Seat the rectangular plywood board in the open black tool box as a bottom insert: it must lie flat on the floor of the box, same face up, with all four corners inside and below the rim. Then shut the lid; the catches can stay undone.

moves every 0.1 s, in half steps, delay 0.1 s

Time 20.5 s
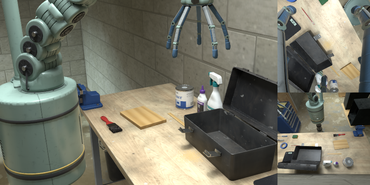C520 R543562516500600500462500592183t500400692i595469692m559581692r441581692l405469692e493489519

hold
R501508509500502500500
R501522523500504500500
R503542544500508500500
R506562562500510500500
R508576572500512500500
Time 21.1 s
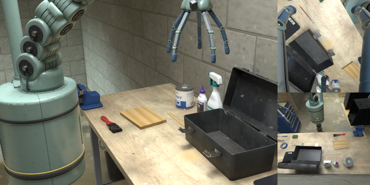C520 R544569522500600500466500594183t500400692i595469692m559581692r441581692l405469692e493490523

R507582575499514498500
R508584576499516498500
R507584575499516498500
R507588570502514499500
R507590568502514499500
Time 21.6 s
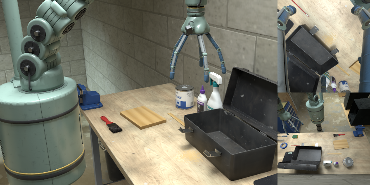C520 R546591542499600499478500598183t500400692i595469692m559581692r441581692l405469692e496497537

R505590564501514497500
R507594560501514497500
R506594559501514497500
R505596554501514497500
R505584547501512497500
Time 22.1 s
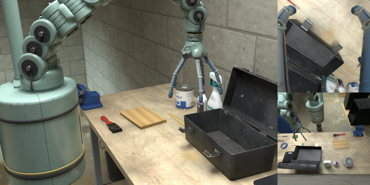C520 R547615558499600500491500600183t500400692i595469692m559581692r441581692l405469692e501511548

R504562534501510497500
R501538519502506499500
R501516509
hold
R502498499
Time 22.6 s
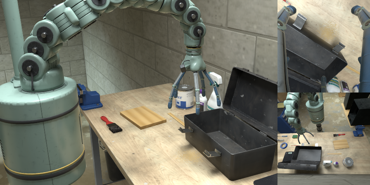C520 R548627564499600500497500600183t500400692i595469692m559581692r441581692l405469692e505522553

hold
hold
hold
R500504500
R500516500e497518499
R500530500e499534498
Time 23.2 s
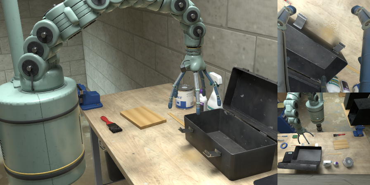C520 R548627564500600500497500600183t500400692i595469692m559581692r441581692l405469692e505521553

R500544500e497546499
R500552500e500552500
R500560500e500556500
R500554500e500552500
R500548500e498546501
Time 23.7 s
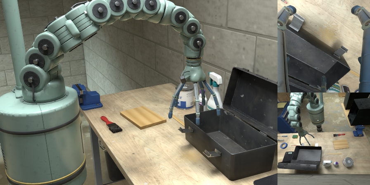C520 R548639564500600500497500600183t500400692i595469692m559581692r441581692l405469692e505533553

R500544500e498544501
R500548500e498546501
R500546500e498546501
R500540500e497544499
R500528500e494534499
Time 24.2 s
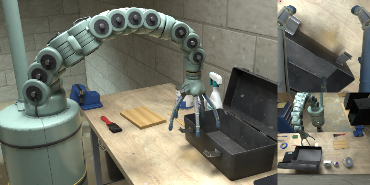C520 R548652564500600500497500600183t500400692i595469692m559581692r441581692l405469692e505546553

R500514500
R500504500
hold
hold
hold
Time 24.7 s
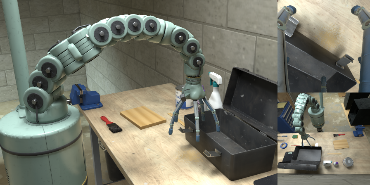C520 R548655564500600500497500600183t500400692i595469692m559581692r441581692l405469692e504550553

hold
R500520500
R498542501
R498558501
R496558501
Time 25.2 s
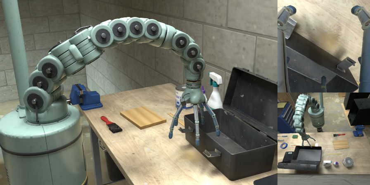C520 R548661564500600500497500600183t500400692i595469692m559581692r441581692l405469692e505553553

R486542497
R478522493
R467506491
R461502488
R448500484
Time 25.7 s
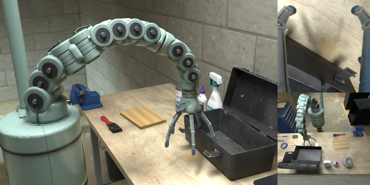C520 R543669563500600501497499600183t500400692i595469692m559581692r440582691l403469691e505556554

R439498481
R436500481r502498501l502501501
R437498482l503501501
R436498483r502497501
R438498484
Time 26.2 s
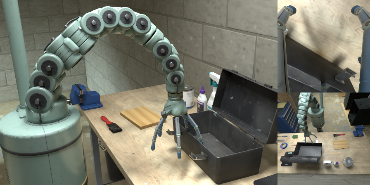C520 R528669558500600501497499600183t500400692i595469692m559581692r440583691l403469691e496549557

R452500487l503501501
R466500489r502497501
R485500496r502497502
Rr502497502
R497500499
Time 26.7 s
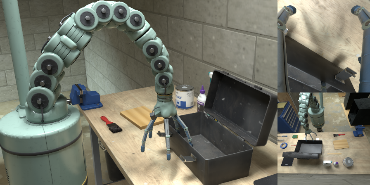C520 R519669556500600501497499600183t500400691i595469692m559581692r440582691l404469691e491545558

Rr503496502
Rl503501502
R500486500
R504462502
R501438516r503496501e470464520
R494426541499502498500l502501500e455454538
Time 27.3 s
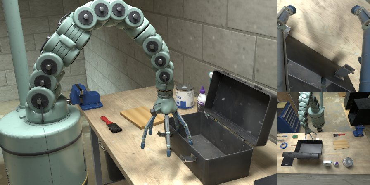C520 R520664556500600500497500600183t500400691i595469692m559581692r442580692l406470693e490543558

R486436572500504500500r499501499l499500499e452464554
R484458598500506500500r498503499l498499499
R480478610501508502500r498503499l497499499
R481488614501508502500
R481490614504508502500
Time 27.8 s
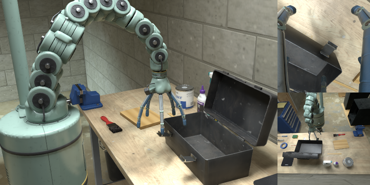C520 R516651578501600499503501600183t500400691i595469692m559581692r442580692l405469692e478536573

R484492615506508501500
R484496615509508499500
R484496615512508497500
R484496615515508494500
R487496615518508495500
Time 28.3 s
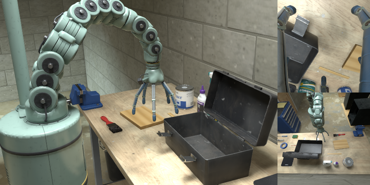C520 R511650608502600504510496599183t500400691i595469692m559581692r441581692l405469692e472539587

R485500614520508494500
R484504612522508493500
R484504612522508493500
R485504614523508494500
R485506614523508494500
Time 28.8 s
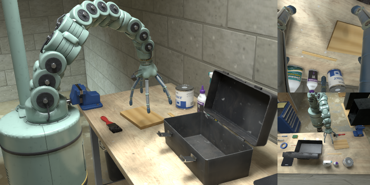C520 R507650638509598519516479596183t500400691i595469692m559581692r441581692l405469692e466542596

R487506615523508494500
R488508614523508494500e492536527
R488510614523508494500e495544525
R485512614523506494500e497544528
R485514617524506496500
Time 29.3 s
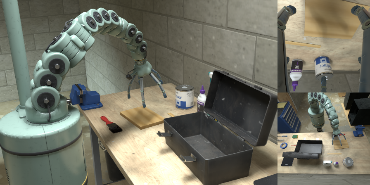C520 R504651668515593535522463590183t500400691i595469692m559581692r441581692l405469692e464551604

R487518615524506496500
R485518614523506494500
R487518615524508493500
R484522615524508496500
R484524615524506496500
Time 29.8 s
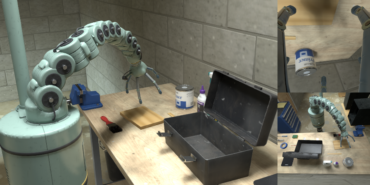C520 R500656699521585549526447581183t500400691i595469692m559581692r441581692l405469692e465563616

R484528612525506495500
R485530607525506495500
R487532598521506495500
R492528578518504495500
R497522548514504495500
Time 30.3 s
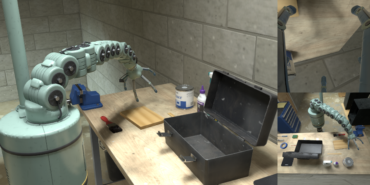C520 R496662727525575561528434570183t500400691i595469692m559581692r441581692l405469692e461585630

R503510522e482512517
Re490488510
R503500501
hold
R499500503
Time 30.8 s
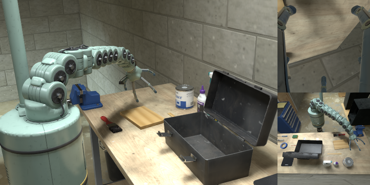C520 R496664731527572564528430566183t500400691i595469692m559581692r441581692l405469692e458592633

R498504501
R502518499
R500534500
R500540500
R500536500
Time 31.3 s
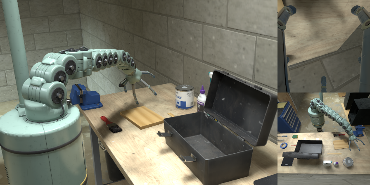C520 R496668731527572564528430566183t500400691i595469692m559581692r441581692l405469692e458596633

R499532498e493524504
R502524499e493512504
R511512488497502499500
R518508473492504503500
R523506463489506505500
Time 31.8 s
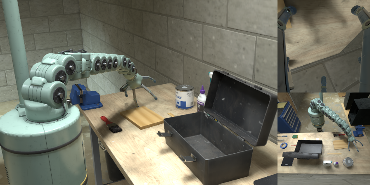C520 R497675730528572563529431566183t500401692i595469692m559581692r441581692l405469692e457601634

R523508455486506507500
R523508453485506506500t500498499
R522508454485506506500t500497499
R518506459487504506500
R515502468489502505500t500496499
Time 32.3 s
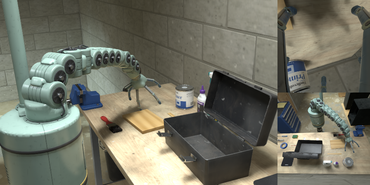C520 R503677718527580553536440572183t500401692i595469692m559581692r441581692l405469692e461594632

R506482484
R499462496497502502500
R497454481494508509500
R496464459488514515500t500501500
R498482441485520520500t500502500
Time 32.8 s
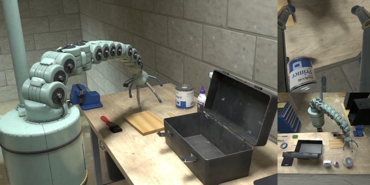C520 R504670712525584548542446573183t500398691i595469692m559581692r441581692l405469692e463586631

R496502430481522522500
R499508431481524522500
R498514429480526523500
R498518426479526522500
R497520427477524520500
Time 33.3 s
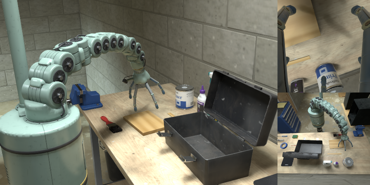C520 R502671693516594531565467568183t500400691i595469692m559581692r441581692l405469692e466576628

R498520429478526517500
R498524429478526517500
R499526431477526516500
R499526431477526516500
R499520445482522512500
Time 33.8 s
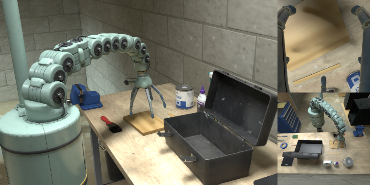C520 R501677673506599510583490555183t500400691i595469692m559581692r441581692l405469692e470577626

R499516460484516508500
R500512471489510505500
R501508487495506503500
R501502494
hold
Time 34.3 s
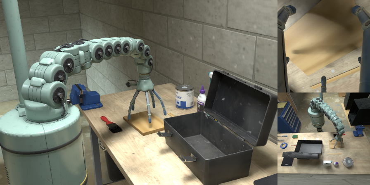C520 R501680665500600501589500546183t500400691i595469692m559581692r441581692l405469692e473581625

hold
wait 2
Ri503499499l497499499
Ri514495494l486496494
Ri525492488l480493490
Ri529490484l473491485
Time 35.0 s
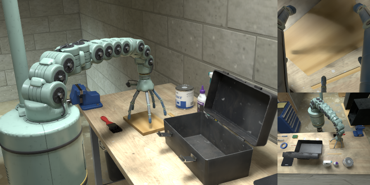C520 R501680665500600500589500546183t500400691i604466688m559581692r441581692l396466688e473582625

Ri521493487l473491482
Ri518494486l478493484
Ri512496490
Rl494498495
hold
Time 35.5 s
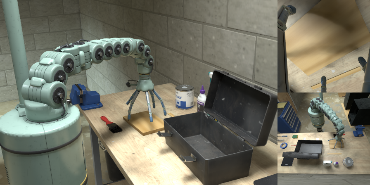C520 R501680665500600500589500546183t500400691i637455666m559581692r441581692l363455666e473582625

R501510497
R502524496
R504536495
R505536497
R503532498
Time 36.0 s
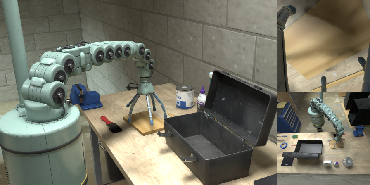C520 R501686664500600500589500546183t500400691i639455665m559581692r441581692l361455665e473585625

R500528500
R500524500
R500518500
R501510502
R501504502
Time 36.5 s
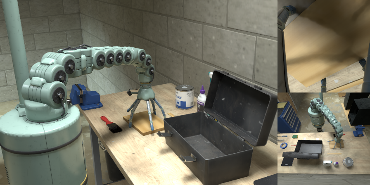C520 R501692663500600500589500546183t500400691i639455665m559581691r441581692l361455665e474592625

hold
hold
Rt500507500m497496500r503496500
Rt500512500m493491500r507491500
Rt500512500m493490500r507490500
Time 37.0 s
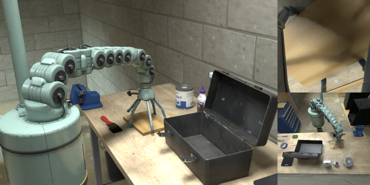C520 R502692664500600500589500546182t500404691i639455665m557579691r443579692l361455665e474592625

Rt500505500m500499500r500499500
Rt500511504i498501502m494492504r506492504l502501502
Rt500525506i494502506m487481506r513481506l507502506
Rt500536506i489503509m480472506r520472506l509503508
Ri489504509m482474505r518474505l509503508
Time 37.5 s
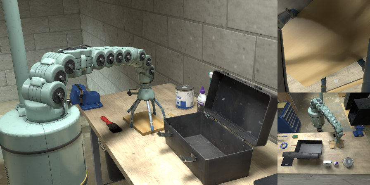C520 R502692664500600500589500546174t500407692i635456669m555575692r445575692l366456669e474592625

Rt500538503i490503507m481473504r519473504l509503507
Ri496501503m482474504r518473504l509503507
Ri496501503m482474504r518474504l509503507
Rt500537504i495502503m482474505r518474505l510503506
Rm482474505r518473505l507502505
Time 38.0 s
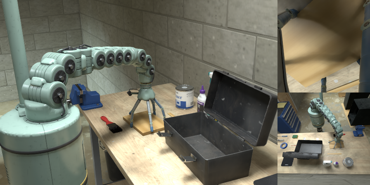C520 R502692664500600501589500546172t500407691i624460678m554575692r446574692l376460678e474592625

R499498498i495502504m483473505r517473505l505502503
R499482498m483473505r517473505l509503506
R502460499m483473505r517473505l508502505
R504428495m483473505r517473505l509503506
R510406486m484473504r516473504
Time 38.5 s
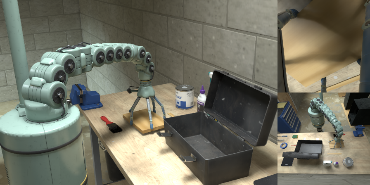C520 R502687663500600501589500546172t500407692i624460678m554574692r446574692l377460679e474588625

R521394474500502500500t500538504m484473504r516473504
R530400455498504501500m484473504r516473504l509503506
R542414440498504501500m485473504r515473504
R547428427498504501500m485473504r515473504
R554442420498504501500m485473505r515473505
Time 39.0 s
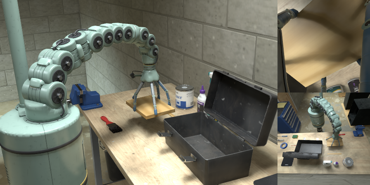C520 R509664652501600501590499544172t500407692i624460678m554574692r446574692l377460679e477564617

R557454413497504502500m485473504r515472504
R562464410498504501500m485473504r515472504
R561472408498506501500m486472504r514472504
R559480405498506501500m486472504r514472504
R560486406498504501500m486472504r514472504
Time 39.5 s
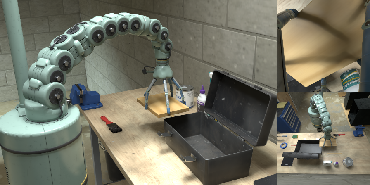C520 R524654629500600501592500540172t500407692i624460678m554574692r446574692l377460679e487552601

R561488408498504501500m486472504r514472504
R562490407497506499500m487472504r513471504
R562496407499506498500m487472504r513471504
R560498406500504500500m487472504r513471504e534516448
R560500406500504500500m487471504r513471504e534520448
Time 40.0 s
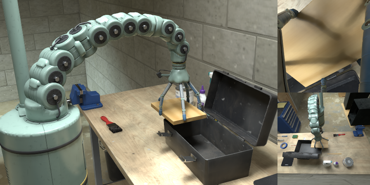C520 R540653605500600501593500536172t500407692i624460678m554574692r446574692l377460679e497551585

R561502408499504498500m487471504r512471504
R560504404497504499500m488471504r512471504
R558506407m488471504r512471504
R558504417499502498500m488471504r512470504
R548506424m488471504r512470504
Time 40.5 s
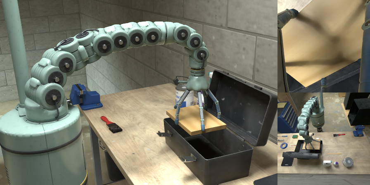C520 R556654581499600500594501534172t500407692i624460678m554574692r446574692l377460679e507558571

R533504449m489470504r511470504
R518500473m489470504r511470504
R506500491m489470504r511470504
Rm489470504r511470504
Rm490470504r510469504
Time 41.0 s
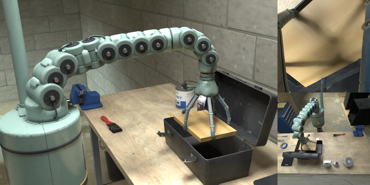C520 R562655571500600500594500533172t500407692i624460678m554574692r446574692l377460679e512565565

Rm490470504r510469504
Rm490470504r510469504
R500510500m490469504r510469504
R503534501m490469504r509469504
R503560501m491469504r509469504
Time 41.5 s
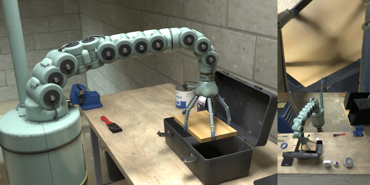C520 R562657571500600500594500533172t500407692i624460678m554574692r446574692l377460679e512565565

R500578500m491469504r509468504
R498586501m491469504r509468504
R500590500m491469504r508468504
R500584500m492469504r508468504
R496576498m492469504r508468504
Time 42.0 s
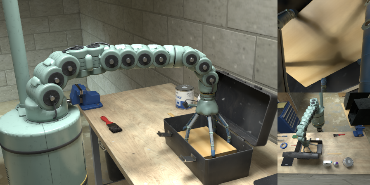C520 R563678571500600500594501533172t500407692i624460678m554574692r446574692l377460679e515579566

R499558498m492469504r508468504
R502538499m492469504r507468504
R499524498m493469504r507468504
R498514501m493469504r507468504
R498508501t500519503i498501501m495485503r505485503l504501503
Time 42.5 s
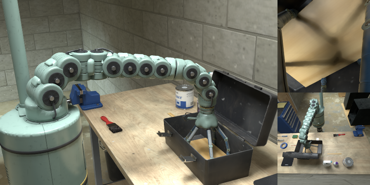C520 R563691571500600500594500533172t500407692i624460678m554574692r446574692l377460679e516591565

Rt500499500i499500500m500500501r500500501l499500500
R500502500500500500500m500501500r499501500
Rt500499500i501500500m501501500r499501500
Rt500499500m501501500r499501500l500500499
Rl499500499
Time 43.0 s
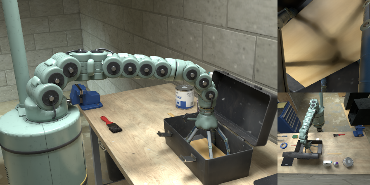C520 R563691571500600501594500533177t500404691i624460678m555576692r445576692l376460678e516591565

Rl501500501
Ri499500501m499499500l502501502
hold
Rl499500499
Rl500500499
R500498500i497501502l501500501
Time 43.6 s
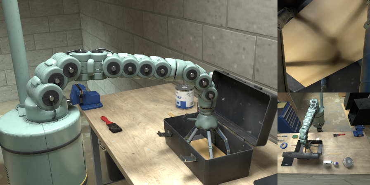C520 R563691571500600500594500533178t500404691i626459677m556576692r444577692l376460678e516591565

R500482500
R500462500i496501503
R500440500i501500500r500499500l501500500
R499424498t500504501i515495487m499498500l485495487e493446504
R500404500t500509501m495494500r504494500
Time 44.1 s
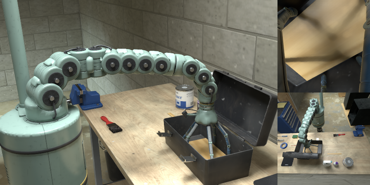C520 R563684571500600500594499533178t500404691i623460679m555576692r444577692l378460679e515584565

R498392501t500512500m493491499r506492499
R502386499t500510499m494491499r506492499
R502384499t500507500m493491500r506492500
R503386501500500500500t500505500m492490500r507490500
R508386502502500496500t500505500m492489500r507490500
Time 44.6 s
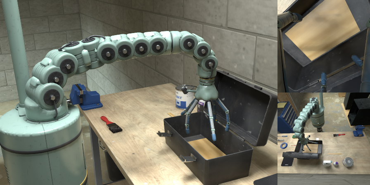C520 R563657571501600501594499533150t500418691i633457670m547564691r452566691l362455666e512565565

R518388505504500488500t500507500m493490500r507491500
R529390507506502481500t500508500m493490500r507490500
R535398512509500474500t500508500m493490500r507490500
R543406514512500468500t500509500m493490500r507490500e460430481
R546410517512500465500t500509500m497496500r507491500
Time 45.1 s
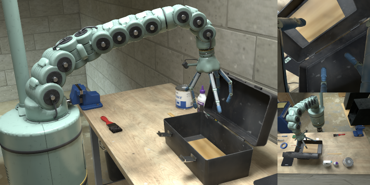C520 R569628573515599506593484533116t500429692i633457670m535548691r463550691l362455666e506545562

R551412518513500462500t500510500m497496500r503496500
R562432521511500463500t500510500r503496500
R577452528512500465500t500510500
R589492531511500473500t500499500r501499500
R596526531506502481500t500507499i503499497m495493499r505493499l502501501e549574522
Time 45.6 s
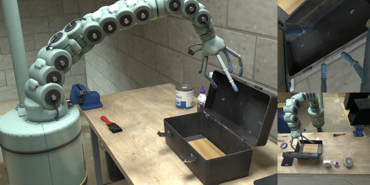C520 R586607579545588516583453529093t500445692i633457670m530541691r470541691l362455666e500535558

R591550528504502485500t500503500i505498495m500500501r500499500l500500499
R577560525504500485500t500507500i504499496m497496500r503496500l500500499e545590513
R542562512t500501500i505498495m503503500r498503500l497499497e520546501
R510562500i505498495r498502500l494498494e497500492
R491552497t500499500m502503500e488478486
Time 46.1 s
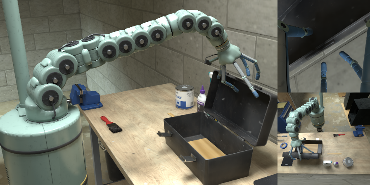C520 R606618586554582519577442527083t500451691i633457670m527538691r472538691l368457672e512556563

R487538499
R492524498i505498495
Rl497499497
hold
Ri503499497l494498494
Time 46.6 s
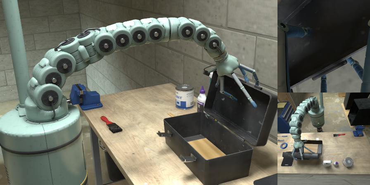C520 R605626586556581519576441527088t500450691i637456667m530541691r471540691l368457671e510554561

hold
R489496495
R469486487
R447476478l497499497
R426472473
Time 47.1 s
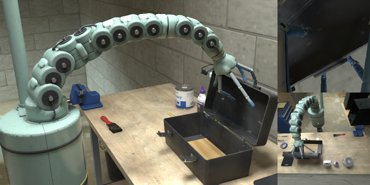C520 R601624584556580519576441527090t500450691i637455667m530542691r470541691l368457671e508549560

R415474471
R409480470501500502500l493498493
R410488467m499498500
R408502468501498502500r501498500
R408518468501498502500t500499500m500500501r500499500
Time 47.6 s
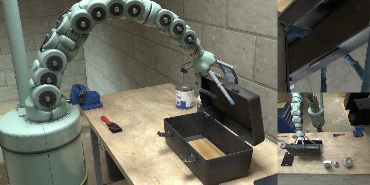C520 R578619577558579519575439526090t500450691i637455667m530541691r470541691l369457672e492530548

R412534470502498499500m500501500
R418546469t500496500m503504500r497504500
R425556471503500501500t500496500
R433564476502500499500l493498493
R448572480502500499500t500496500m502503500r498503500
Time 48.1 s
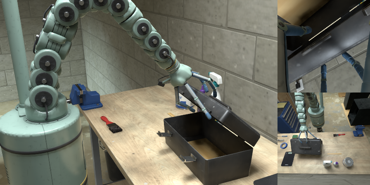C520 R556630569560577521573436525097t500446691i637455667m532544692r468544691l368457672e480526543

R461574485502500499500l492497492
R471570489502498499500l492497492e516546513
R476556490501498497500i502499498r499501500l492497491e513540515
R474544491e508530509
R481532494i502499498l493498492e505522504
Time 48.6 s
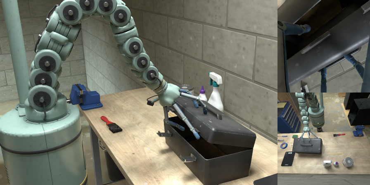C520 R547646565563575522571434524105t500442691i638455666m535548691r465548691l365456668e481537546

R491522497i500500499l493498492
R494516499i499500500l496499495
R496516498t500505500l497499497
R497516499t500506500
R499512498l497499497
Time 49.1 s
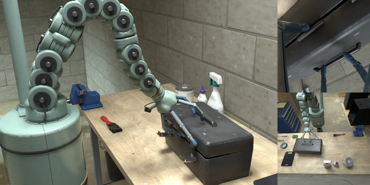C520 R544652565562575522571434525106t500439692i638455665m534547692r466547691l365456669e483542547

R500508500t500506500
R500508500t500506500l495498495
R500506500t500507499l495498495
R502506499
R503506501t500506499
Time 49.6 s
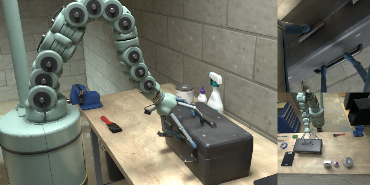C520 R544654565562575522571434525104t500442691i638455665m534547692r466547691l364456668e484544547

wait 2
Rt500504500
Rt500504501
hold
R498502501501500494500t500503501
R497506499504500488500t500503500
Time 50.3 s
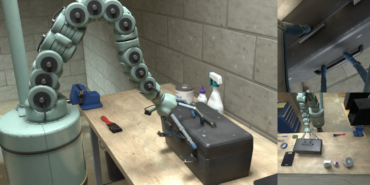C520 R544655565562575522571434525103t500443692i638455665m534547692r466547691l364456668e484544547

R503506501505500487500
R518504505505500489500
R539500512t500502500
R560500517
R568500519t500503500
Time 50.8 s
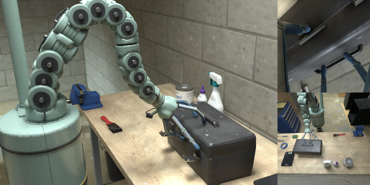C520 R548655566567570524566429523104t500442691i638455665m534547692r466547691l364456668e486548549

R566502518
R564502519t500503500
R562500521
R553498517
R539500512
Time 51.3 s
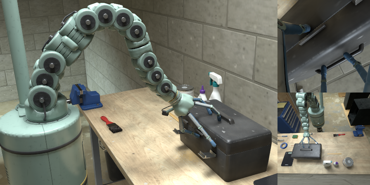C520 R564656570567571524567429523104t500442691i638455665m534547692r466547691l364456668e493551549

R521500505
hold
hold
hold
R485494496t500504501
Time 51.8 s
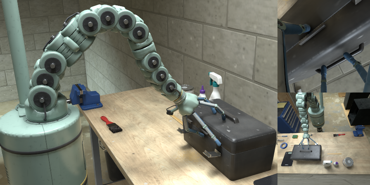C520 R568656571567570524566429523104t500441691i638455665m534547692r466547691l364456668e495552549

R469480490498500501500t500501501m502502500r498502500
R469446490497500509500t500493501m505507500r495507500
R481410494495500518500t500484500m508511500r492511500
R493386497491500523500t500481499m510514500r490514500
R493384497489500527500t500480499m510514500r490514500
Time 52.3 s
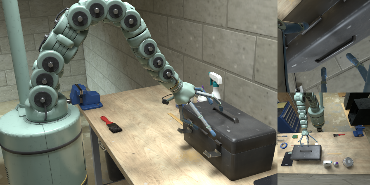C520 R562642570562575522571434525124t500432692i638455665m540555692r460555692l364456668e489540546

R496388498489500529500t500482500m510514500r490514500
R495400496489500527500t500487501m510514500r490514500
R494430499494500519500t500487501m510514500r490514500
R496462501496500512500t500489500
R500484500t500493499
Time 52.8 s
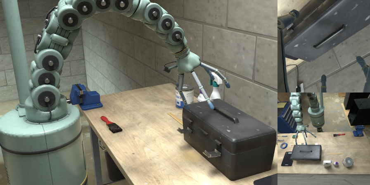C520 R560619569546587517582451529181t500405693i638455665m557579692r443579692l364456668e483522540

Rt500496499
Rt500499499
hold
hold
hold
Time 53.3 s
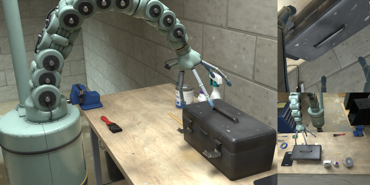C520 R560618569544588516583453529183t500400691i638455665m559581692r441581692l364456668e483521540

hold
hold
hold
hold
hold
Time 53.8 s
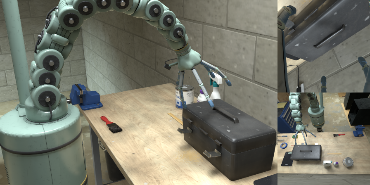C520 R560618569544588516583453529183t500400691i638455665m559581692r441581692l364456668e483521540

done
